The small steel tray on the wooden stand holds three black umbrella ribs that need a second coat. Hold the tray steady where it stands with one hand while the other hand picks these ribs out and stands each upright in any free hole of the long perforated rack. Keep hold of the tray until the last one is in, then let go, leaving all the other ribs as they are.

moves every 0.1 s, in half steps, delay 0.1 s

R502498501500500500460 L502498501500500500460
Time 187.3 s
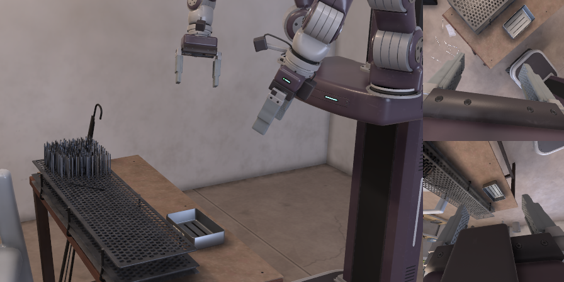C518 R490610706498590456597512519094e530501730 L527600579461590519539497592094e582503611

R500508487498498499460 L497512510500504500460
R496522464497494496460 L490532527502512501460
R492538443497492496460 L482554542502520501470
R490548429496490495466 L477568551504524500500
R490554420494488494500 L475576555504526502500
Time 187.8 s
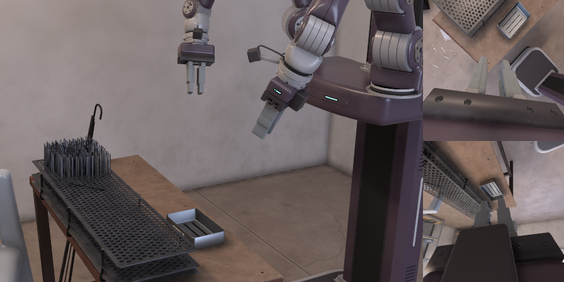C518 R489618696503589455597509524012e521506725 L523610587464590525550496586024e576508609

R490556420494488494500 L476578558504526502500
R490556420494488494500 L477578556503526504500
R490558420494490494500 L477580556504526505500
R490558420494490494500 L477580556503526506500
R490560420493490496500 L477582556503526506500
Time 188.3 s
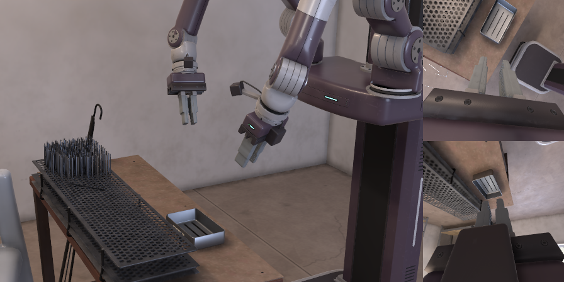C518 R486633675514587453594504534012e508521712 L517632601470588536570494572024e562521605

R489560422493488496500 L478582554501524507500
R489562424494490494500 L478580554501524507500
R490562425494490494500 L479580552502524508500
R489560426493490496500 L478580550502524508500
R491552436493492496500 L482570542501520507500
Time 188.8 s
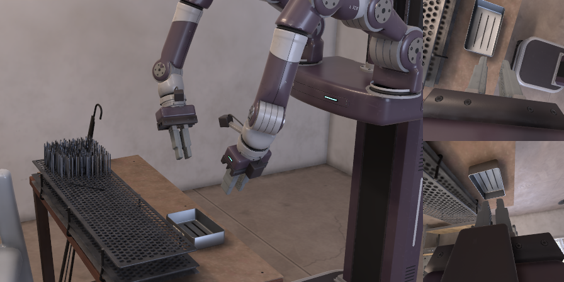C518 R483650655524584451590500544012e499541698 L511653615474586545584497554024e549540605

R494544447495494497500 L486558535501516507500
R497528467496496498500 L491536525499510506500
R499510486497498501500
hold
R502498501
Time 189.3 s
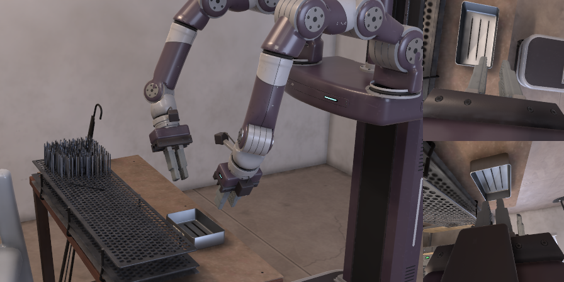C518 R482657647527582450588500547012e497550694 L509662620475585546588500547024e545548607

hold
L500500500
R503502499 L499504502
R506512494 L497522510500498500500
R509526487 L495544518
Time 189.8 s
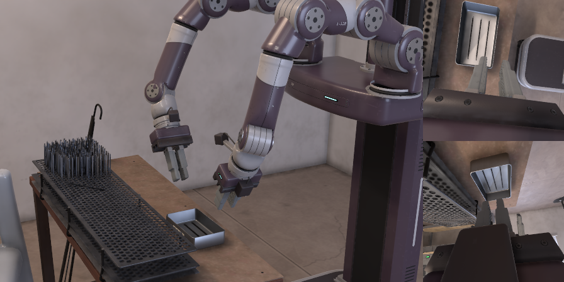C518 R482658646527582450588500547012e497551693 L508664621475585546588500547024e545549607

R512536482500498500500 L492558523500496500500
R516542479 L490560522
R516542479499498502500 L492550519
R516540479499498502500 L494542515
R512534482 L496534512
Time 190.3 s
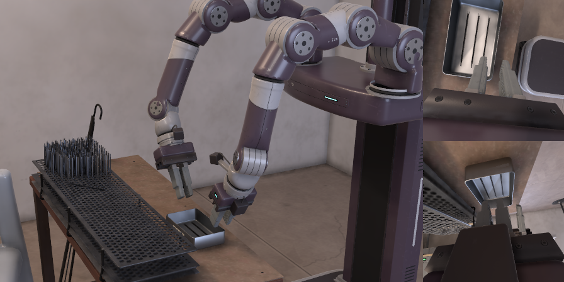C518 R486669641528582450587500549012e498561688 L506678626475585546587500548024e541563610

R510526485500498500500 L495528509
R508514493 L497514505
hold
hold
L502498501500500500476
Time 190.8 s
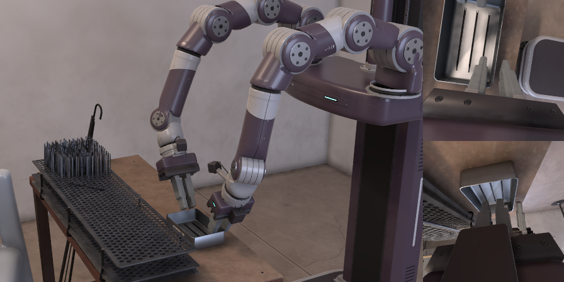C518 R487673639529582451587500550012e499565687 L505682627474585546587500549024e540566610

hold
hold
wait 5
L502496501
R502496501
L502496501
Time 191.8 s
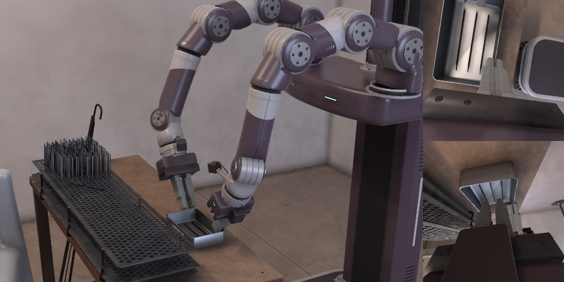C518 R487673639528582451587500550012e499565687 L506682627475585546587499549003e540566610

hold
hold
R506520494
R509540487500502500500
R509546487
R505540491
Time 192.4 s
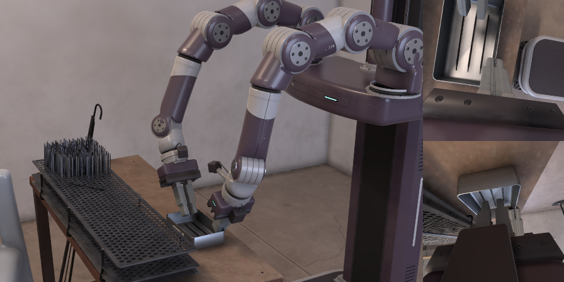C518 R488679637529582451587499549012e499571685 L506682627475585546587499549003e540566610

R504532497
R502522501
R501512503
hold
hold
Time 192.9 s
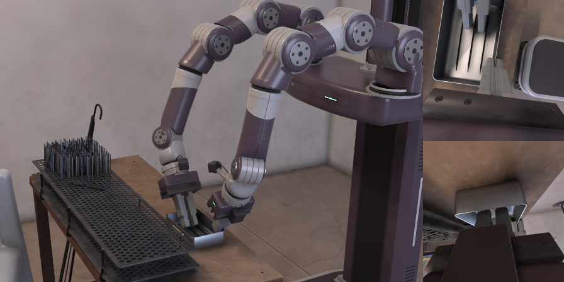C518 R489684636528582450587500549012e500576685 L506682627475585546587499549003e540566610

R502502501499500502488
hold
hold
hold
hold
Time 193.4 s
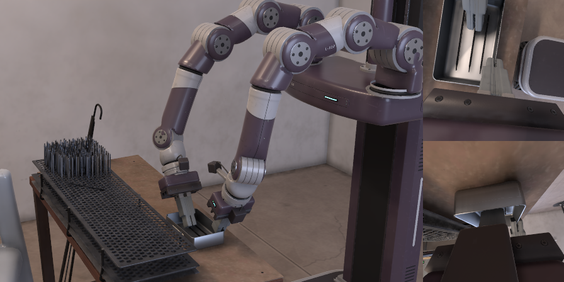C518 R489684636528582450587500549002e500576685 L506682627475585546587499549003e540566610

hold
R498480504
R496458507
R491442509502498505500
R487440511503494511500
R476444512506488519500
R466452513508484527500
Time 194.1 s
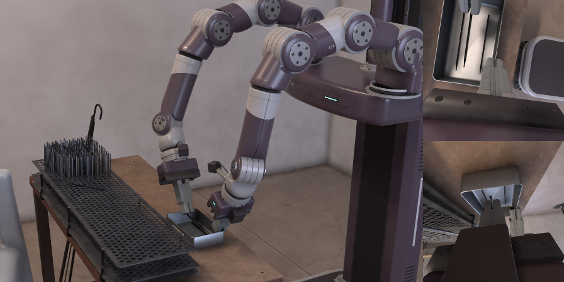C518 R486673638524584451586505551002e500562686 L506682627475585546587499549003e540566610

R463456514508482532500
R464456512509482534500
R466456513510482537500
R466456513510482537500
R467458514511484535500
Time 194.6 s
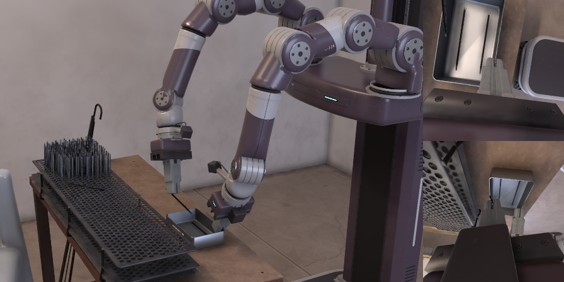C518 R476662641505592460572525565002e503549687 L506682627475585546587499549003e540566610

R468460513512484533500
R470462514512482533500
R470462514512482536500
R471464512512484536500
R473466513513484534500
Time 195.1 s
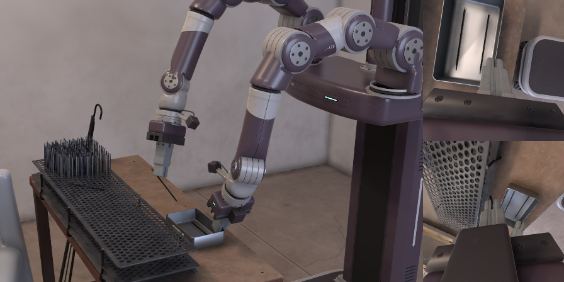C518 R467652645481593468551537577002e509540687 L506682627475585546587499549003e540566610

R476468512513484534500
R477470513514484533500
R477472513516484534500
R476476512516484534500
R476480512516484534500
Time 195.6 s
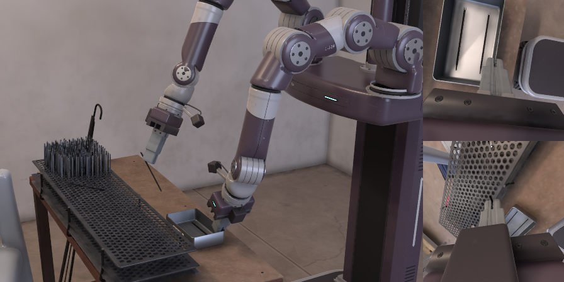C518 R460645647458587475527538588002e512535686 L506682627475585546587499549003e540566610

R477482513517482532500
R478484511518482530500
R478486511518482530500
R478490511518482530500
R478494511518482530500
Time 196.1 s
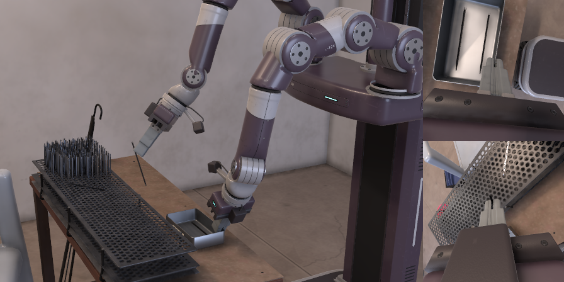C518 R453641650439577479502528596002e513536684 L506682627475585546587499549003e540566610

R478498511519482528500
R478498511519480528500
R479502514519480528500
R482504513518480526500
R485506510516484522500
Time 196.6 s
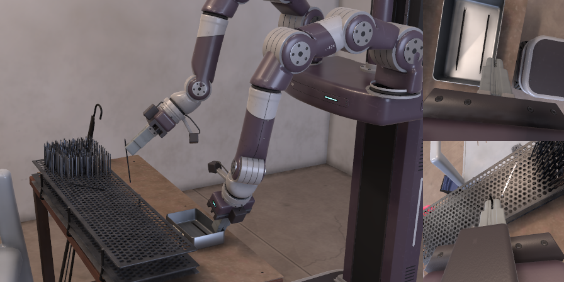C518 R447641653425563478479509597002e511542684 L506682627475585546587499549003e540566610

R489506508510488515500
R494502506504494509500
R498500504503498504500
R502498501
hold
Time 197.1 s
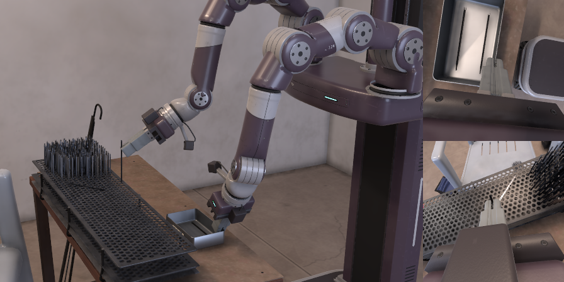C518 R445643654421557477472500596002e510545684 L506682627475585546587499549003e540566610

hold
R503506504
R504514505
R504520505
R504522502
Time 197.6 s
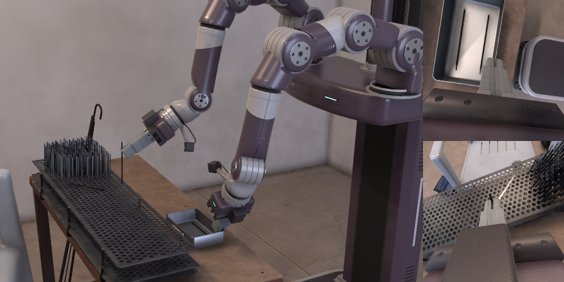C518 R445645654421557477472500596002e510547683 L506682627475585546587499549003e540566610

R504530502
R502538501
R502546501
R502548501
R504546502
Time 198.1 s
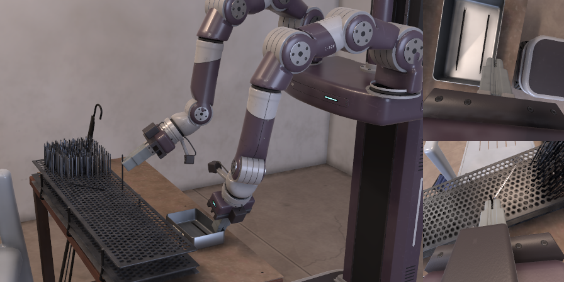C518 R445655654421557477472499596002e508557682 L506682627475585546587500549003e540566610

R503538504
R501522503
R502506501
hold
hold
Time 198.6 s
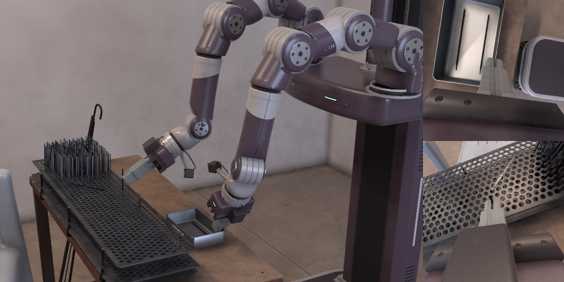C518 R446662654421557477472500596002e507562681 L506682627475585546587499549003e540566610

R502498501498500499510
hold
R505496503
R521482507
R539470507497504496500
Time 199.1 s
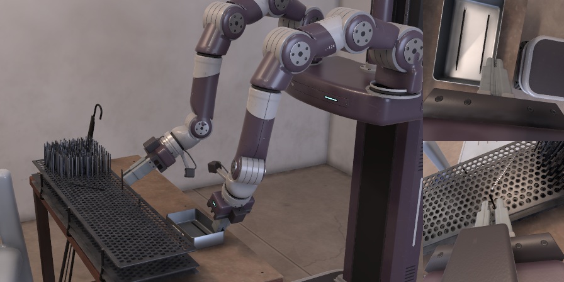C518 R447660655422558477472500596012e508560681 L506682627475585546587499549003e540566610

R541476499491510486500
R534490491488518476500
R527500487484520471500
R528502486482522470500
R526502485484520471500
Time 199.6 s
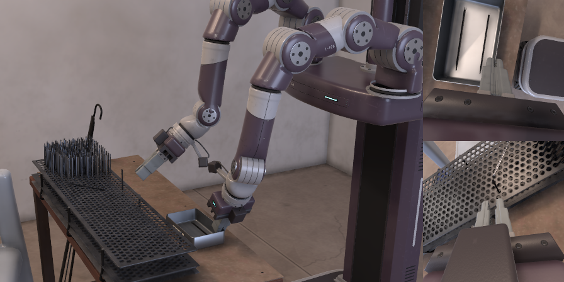C518 R456658653431570480488516598012e512552679 L506682627475585546587499549003e540566610

R528504486485520469500
R527506487485520469500
R525504486485520469500
R524504485485518469500
R525506486483518468500
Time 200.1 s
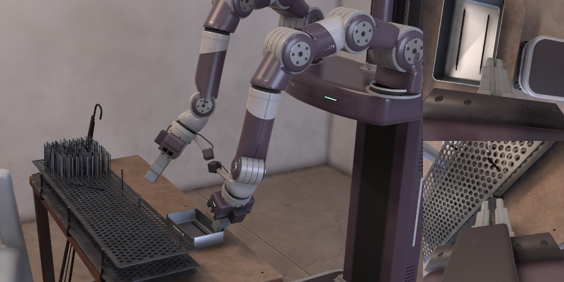C518 R463660649449584481512529595012e512547679 L506682627475585546587499549003e540566610

R524506488484518466500
R524508488486518467500
R523508487486518467500
R523510487486520467500
R522508489486518467500
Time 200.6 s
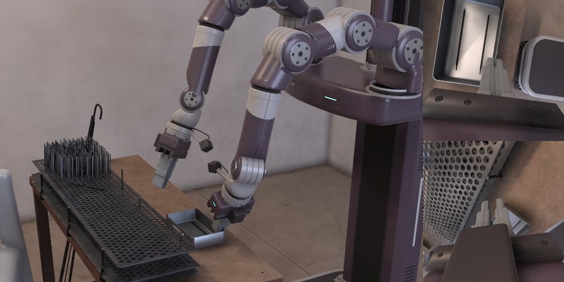C518 R469662645471593476538534586012e510547681 L506682627475585546587499549003e540566610

R522508489486518467500
R522510489486518467500
R522512489487518468500
R522512489488518467500
R522512489488518467500
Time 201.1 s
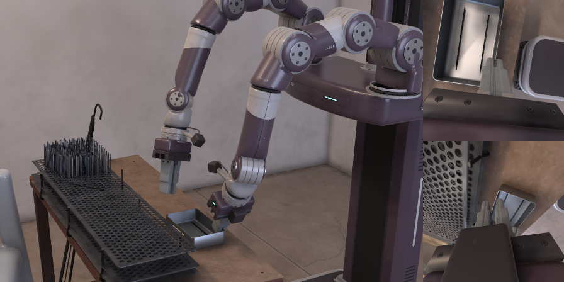C518 R474665642494595469561528574012e506551683 L506682627475585546587499549003e540566610

R521514491488518467500
R518514492487518468500
R519514490487518468500
R519516490488518467500
R519516490488518467500
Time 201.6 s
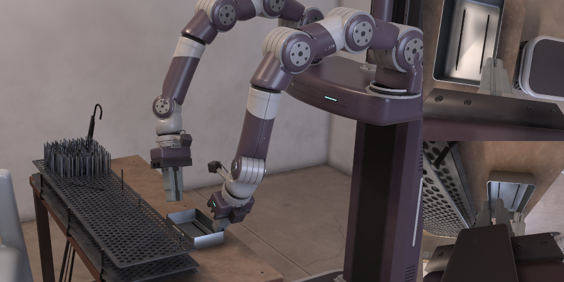C518 R479669639516590459579513560012e501559685 L506682627475585546587500549003e540566610

R518516492489518469500
R514512494491516475500
R511510497493512483500
R505504498496506491500
R503500499
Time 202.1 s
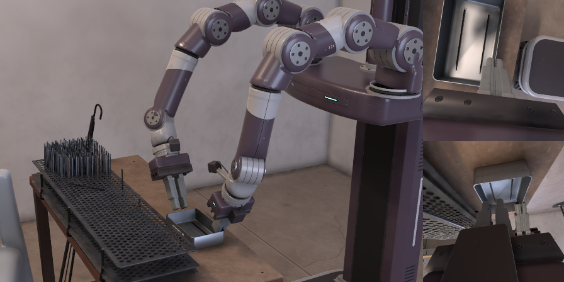C518 R482673637528582451587500549012e498567687 L506682627475585546587500549003e540566610

hold
hold
R508520493
R512538486
R512546486
R505538491
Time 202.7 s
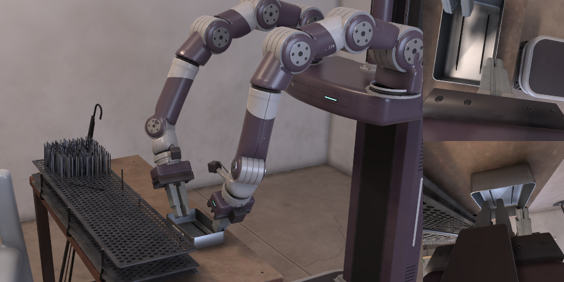C518 R484679634528582450587500550012e499574685 L506682627475585546587499549003e540566610

R502532496
R500522500
R500512500
hold
hold
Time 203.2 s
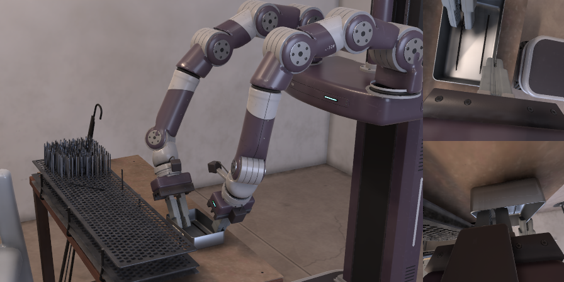C518 R484684634528582450587500550012e499579685 L506682627475585546587500549003e540566610

R502502501500500500488
hold
hold
hold
hold
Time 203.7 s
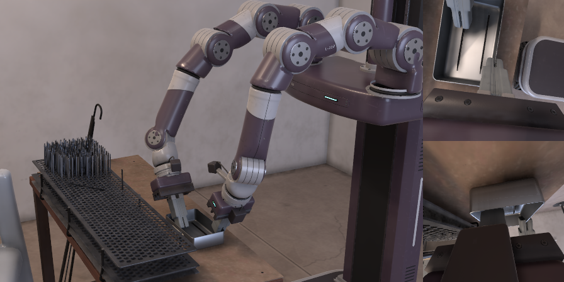C518 R484684634528582450587500550002e499580685 L505682627474585546587500549003e540566610

hold
R500480504
R496456507
R491440509502498505500 L502496501499500502500
R487442511502494513500
R478448511504488522500
R472452510506482528500
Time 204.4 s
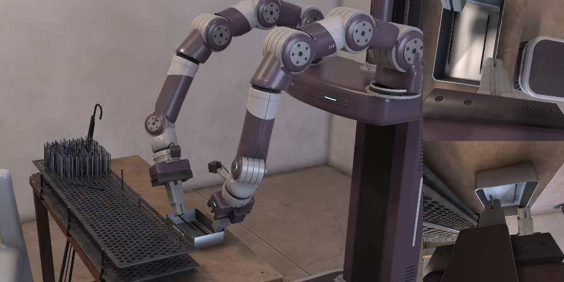C518 R481673635524584451586506552002e499565686 L506682627475585546587500549003e540566610

R468456508507480533500
R468456508508480536500
R470458509508482536500
R472458510509482534500
R474460511511482535500
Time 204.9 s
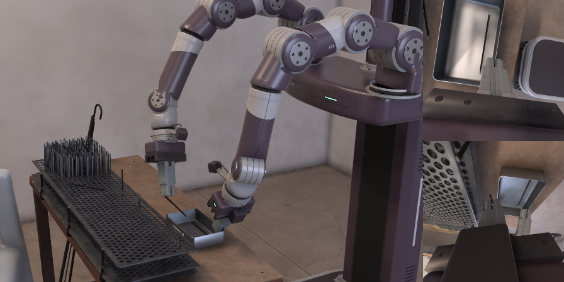C518 R473662638505591459571526566002e503552686 L506682627475585546587500549003e540566610

R475460509510482537500
R475462509511484535500
R477464508511484535500
R480464508511482535500
R481468510511482535500
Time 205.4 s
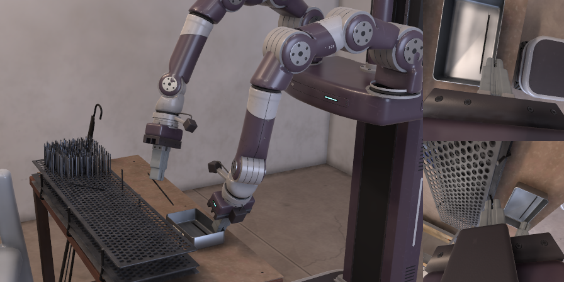C518 R466653640481592466548539578002e509542685 L506682627475585546587500549003e540566610

R482470508512484533500
R482472508513484534500
R482472508515484535500
R485476508514482533500
R486480509515482531500
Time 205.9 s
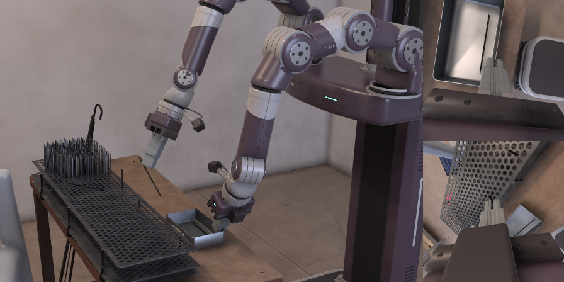C518 R460646641459586471522540589002e513537683 L506682627475585546587500549003e540566610

R485482508516482534500
R485486508517482532500
R486488506517482532500
R486490506517482532500
R487494507518480530500
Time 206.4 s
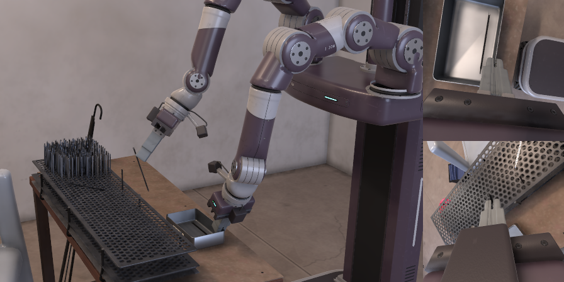C518 R456642643440576474496529596002e515537681 L506682627475585546587500549003e540566610

R487496507519480528500
R487498507516480529500
R487502507516480529500
R489506508517480527500
R491506509514482521500
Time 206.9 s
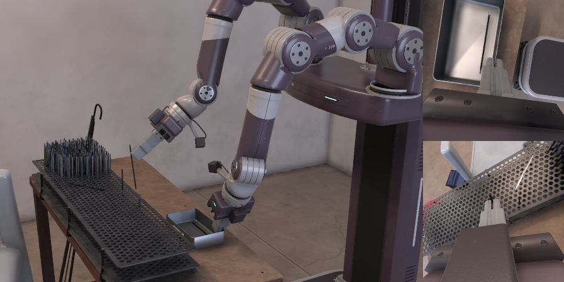C518 R452642644427563473473509596002e514543679 L506682627475585546587500549003e540566610

R494504508509486516500
R497502505506492510500
R499500502503498504500
R502498501
hold
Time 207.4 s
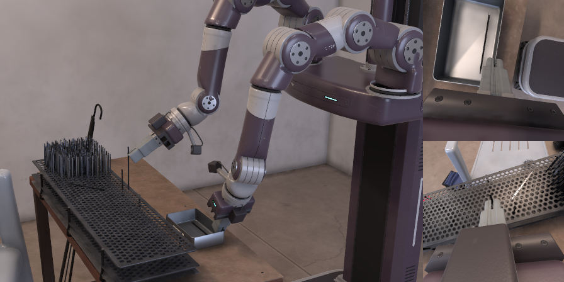C518 R451643645423557471464500593002e513545679 L506682627475585546587500549003e540566610

R502498501
R500506500
R500514500
R502518501
R501522503
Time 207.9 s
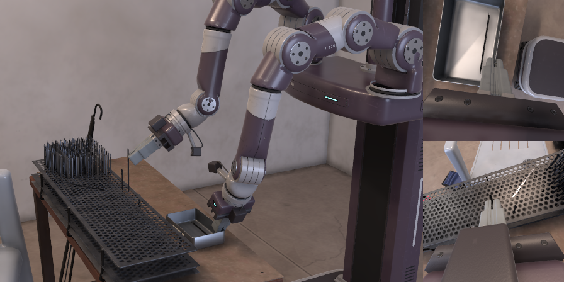C518 R450645645423557471464500593002e512548679 L506682627475585546587500549003e540566610

R501530503
R502538501
R502544501
R502546501
R504542502
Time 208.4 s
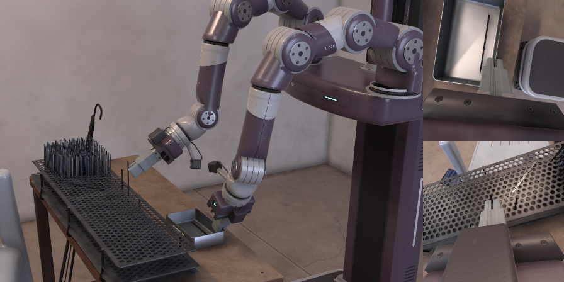C518 R450655645423557471464500593002e511558677 L506682627475585546587500549003e540566610

R504534502
R502518501
hold
Re503504506 Le498502499
hold
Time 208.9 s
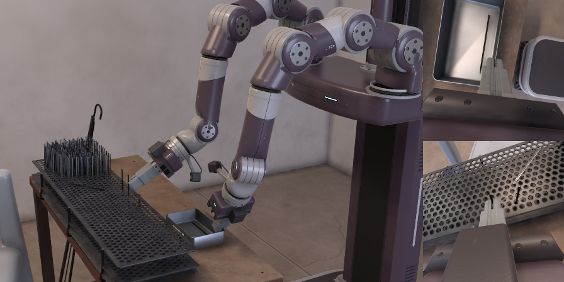C518 R450662645423557471464500593002e511563677 L506682627475585546587500549003e540566610

hold
hold
R501498503500500500510
hold
R502498501
hold
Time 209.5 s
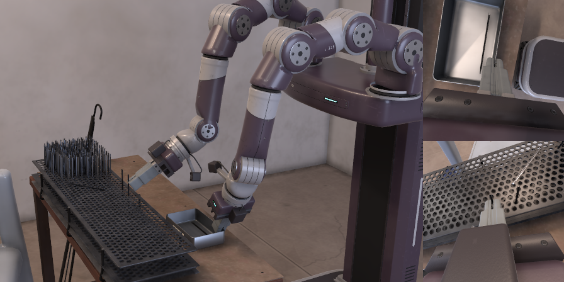C518 R450662645423557471464500593002e511563677 L506682627475585546587500549003e540566610

hold
hold
R505496503
R520482509498502499500
R538470514497504496500
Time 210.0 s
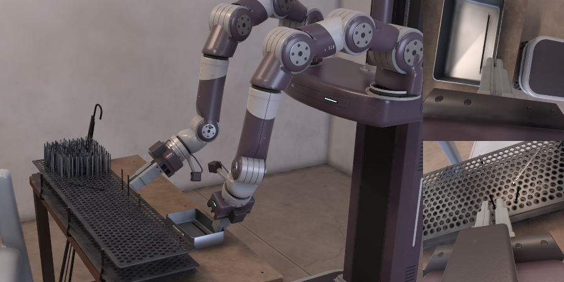C518 R452660646424558471465500594012e512561677 L506682627475585546587500549003e540566610

R539476512494510486500
R530490507490516476500
R526498502488520471500
R524502502488522471500
R524504502488522471500
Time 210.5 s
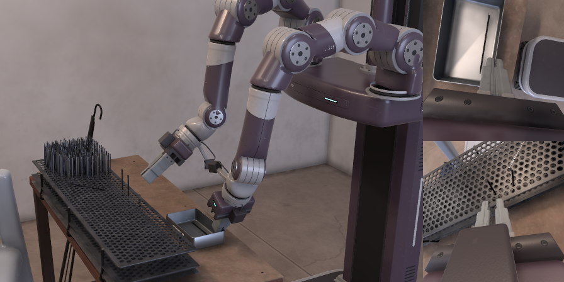C518 R460658647432569476480514597012e515552677 L506682627475585546587500549003e540566610

R524504502489520469500
R524504502487520468500
R524502502489520469500
R524504502489520469500
R525506500488520471500
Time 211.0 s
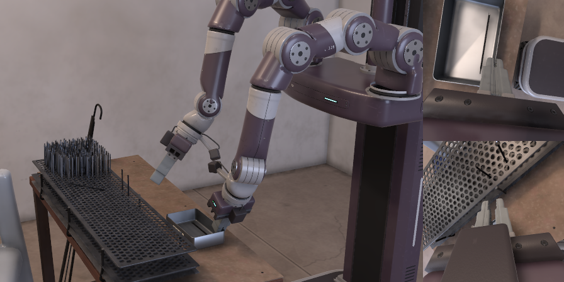C518 R467659647449584480504526597012e515547678 L506682627475585546587500549003e540566610

R523506499486520470500
R523504499487520468500
R523504499489520469500
R524506497489520469500
R524508497489520469500
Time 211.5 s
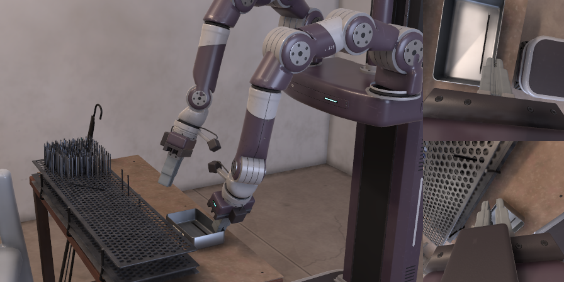C518 R473661646469593478530531590012e512545680 L506682627475585546587500549003e540566610

R523508499489518469500
R523510499489518469500
R524510497489520469500
R524510497489520469500
R523510494489520469500
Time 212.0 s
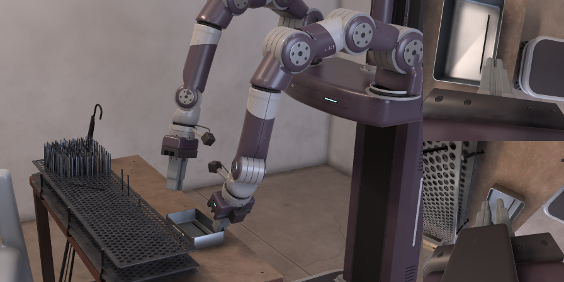C518 R479664645491596473554527580012e509547683 L506682627475585546587500549003e540566610

R523512494489520469500
R522512496489518469500
R522512496489518469500
R522514496489520469500
R523514494489520469500
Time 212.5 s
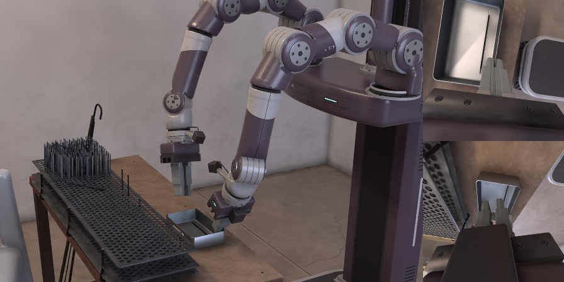C518 R484668643512593464574516566012e504553685 L506682627475585546587500549003e540566610

R523514494489520469500
R523516494489520469500
R522514493490518472500
R518512496493516476500
R515510497494512481500
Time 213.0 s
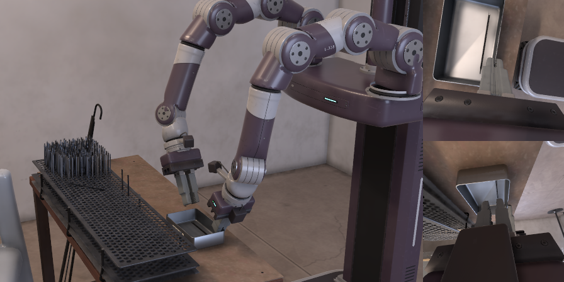C518 R490672642528584454586499551012e500562687 L506682627475585546587500549003e540566610

hold
hold
hold
hold
R506520492
R512540486
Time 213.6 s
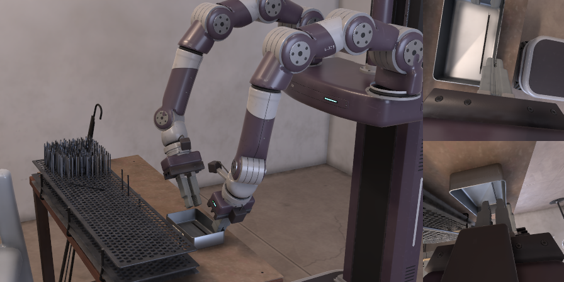C518 R491674641531582452587496549012e500565687 L506682627475585546587500549003e540566610

R512546486501500498500
R507540490
R504532497
R504524502
R503512504
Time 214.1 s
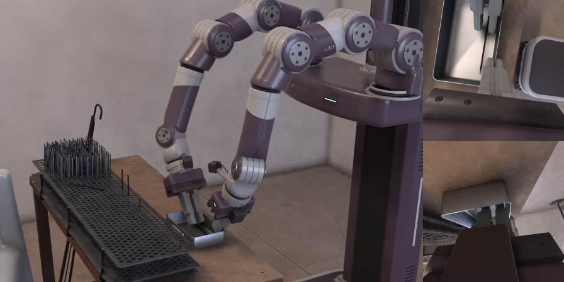C518 R493684638532582452587495549012e500575685 L506682627475585546587500549003e540566610

R504504502
R504504502500500500488
hold
hold
hold
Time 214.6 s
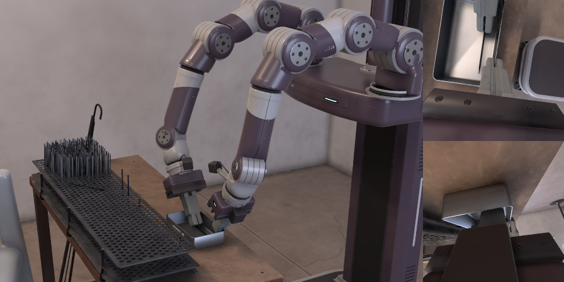C518 R492684638531582452587496549002e500575685 L506682627474585546587500549003e540566610

hold
hold
R503482506
R501460507502500501500
R492444507502498505500
R486442506502494510500
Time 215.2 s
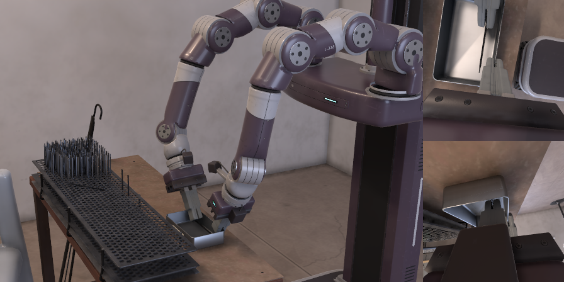C518 R492678639530583452587497549002e500568686 L506682627475585546587500549003e540566610

R477448506501488519500
R471456503504482527500
R468458501505480532500
R469460499504482534500
R469460499504482534500
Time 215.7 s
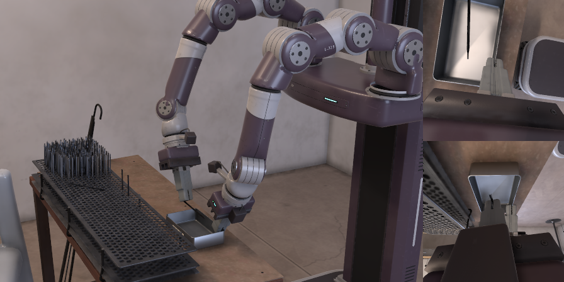C518 R484666640516589458577516561002e503555686 L506682627475585546587500549003e540566610

R470462500507482533500
R470462500507482533500
R473462499507482533500
R475464500507482533500
R476464498507482533500
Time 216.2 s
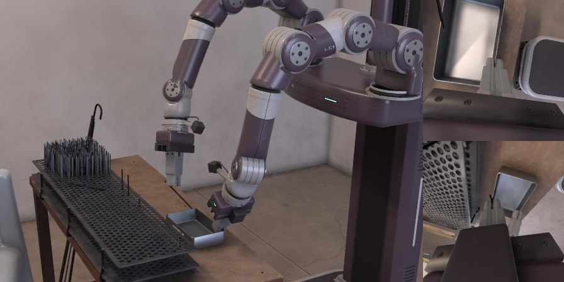C518 R476657640494593464558533574002e508545685 L506682627475585546587500549003e540566610

R476466498507482533500
R478468499509484534500
R479470500509484534500
R480472499510482532500
R480474499512482533500
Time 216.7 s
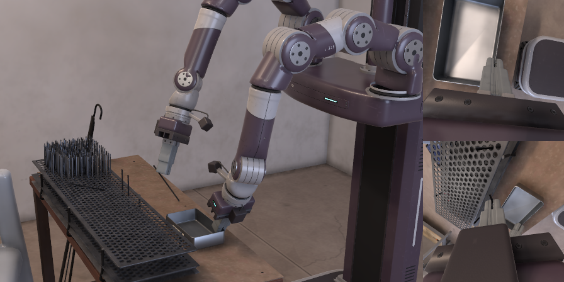C518 R470649639472590468534541585002e515539684 L506682627475585546587500549003e540566610

R481476497512482533500
R483476498512482533500
R483478498513484532500
R484482496513482532500
R483484498513482532500
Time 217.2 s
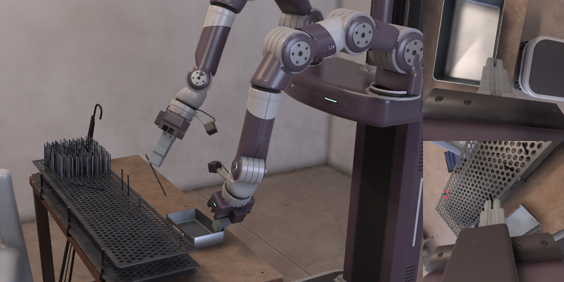C518 R464644638452583471507537593002e518537682 L506682627475585546587500549003e540566610

R486486497514480530500
R486488497514480530500
R486492497515480531500
R486496497516480529500
R486498497516480529500
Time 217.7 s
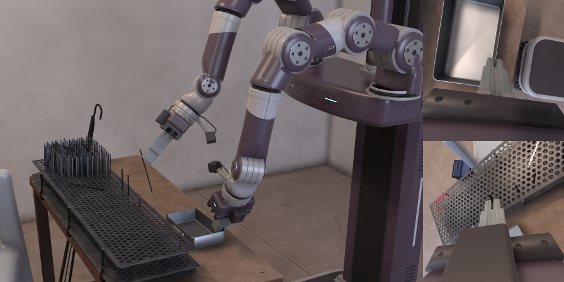C518 R460642636436571471481522596002e520540680 L506682627475585546587500549003e540566610

R486500497514480528500
R487504500514480528500
R488504501514480525500
R491504500512482520500
R493504501508486515500
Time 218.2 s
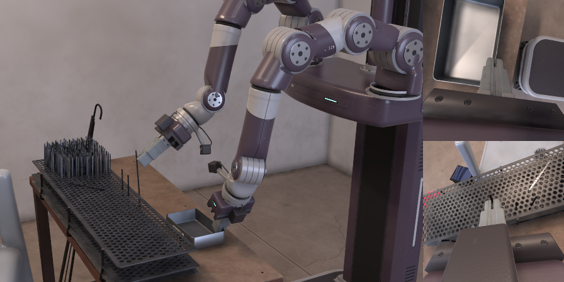C518 R456643636427560466460503592002e519546678 L506682627475585546587500549003e540566610

R496502503504494509500
hold
hold
R502506501
R500514500
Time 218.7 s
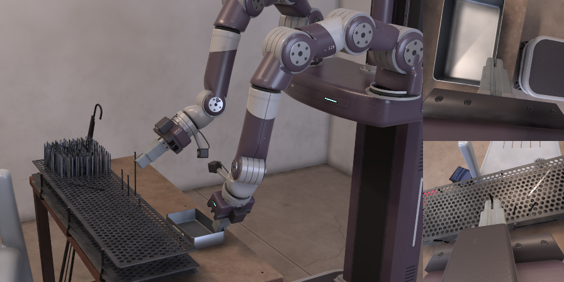C518 R456644636426558466458500591002e518548678 L506682627475585546587500549003e540566610

R500518500
R501522503
R501530503
R502538501500498500500
R502544501
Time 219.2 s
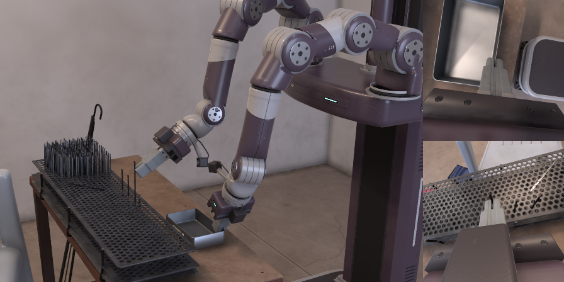C518 R455652635426558465458500591002e517555677 L506682627475585546587500549003e540566610

R504546502
R504542502
R502534501
R501518503
hold
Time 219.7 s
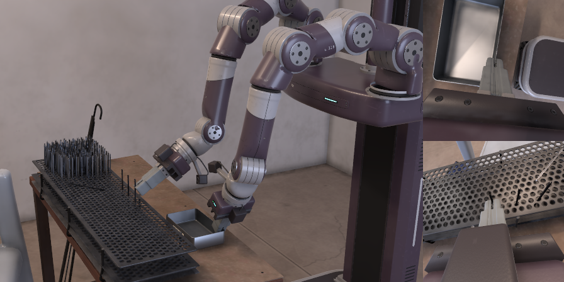C518 R456662636426558465457500590002e516564675 L506682627475585546587500549003e540566610

hold
R502498501
R502498501500500500512
hold
R502498501
hold
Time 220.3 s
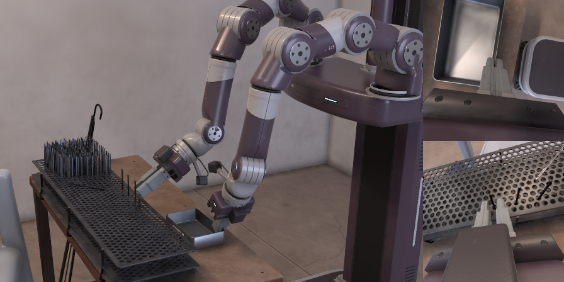C518 R456662636426558465457500590014e516564676 L506682627475585546587500549003e540566610

R504496502
R518482509
R535466519499500502526
R547448532
R548438542
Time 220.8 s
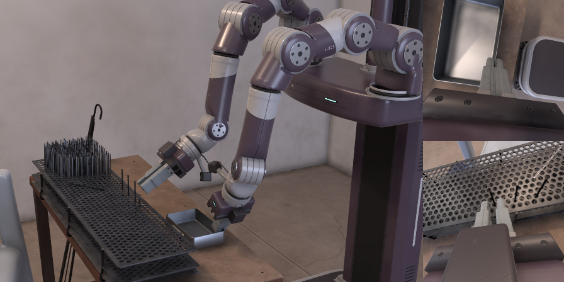C518 R461657638426557465457500590035e519557676 L506682627475585546587500549003e540566610

R546434545
R541438547 L502496501502500501519
R533448540
R524460531 L502498501499500502500
R514478516
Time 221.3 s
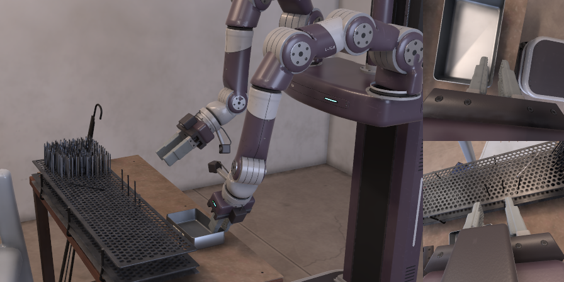C518 R471642649426557464457500590040e525541682 L506682627474585547587500549022e540566610

L500494500
L503474495
L507450490500500500518
L515428481
L520418470
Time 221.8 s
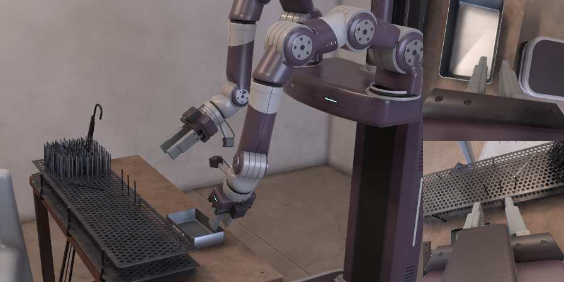C518 R472640650426557465457500590040e525540682 L506675625474585546587500549040e542557609

L525414461
L527418462
L521432468
L517450477
R501498503 L511472488
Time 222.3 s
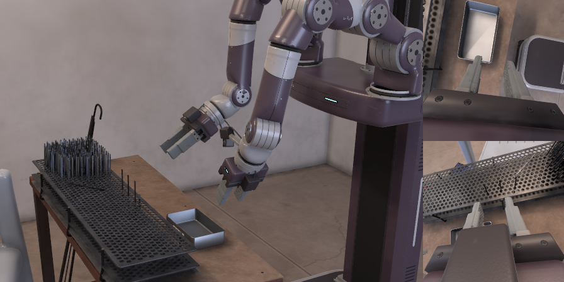C518 R472640650426557465457500590040e525540682 L512655616473585546587501549040e550541605

hold
hold
hold
hold
hold
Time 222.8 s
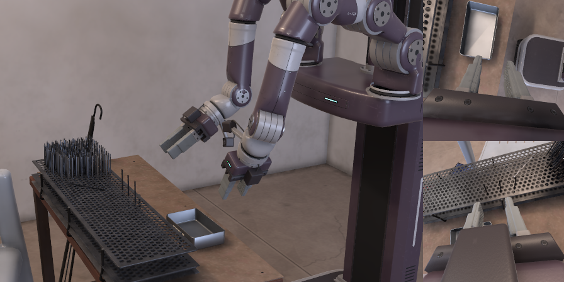C518 R472640650426557465457500590040e525540682 L512653615474585546587500549040e550540605

hold
hold
hold
hold
hold
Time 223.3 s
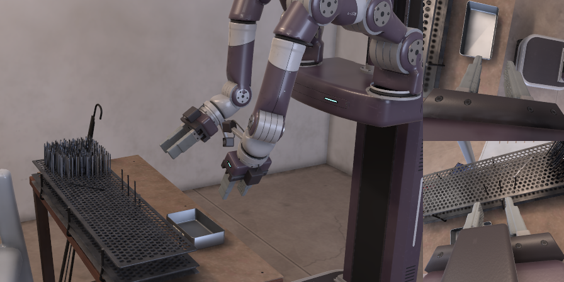C518 R472640650426557465457500590040e525540682 L512653615474585546587500549040e550540604

done
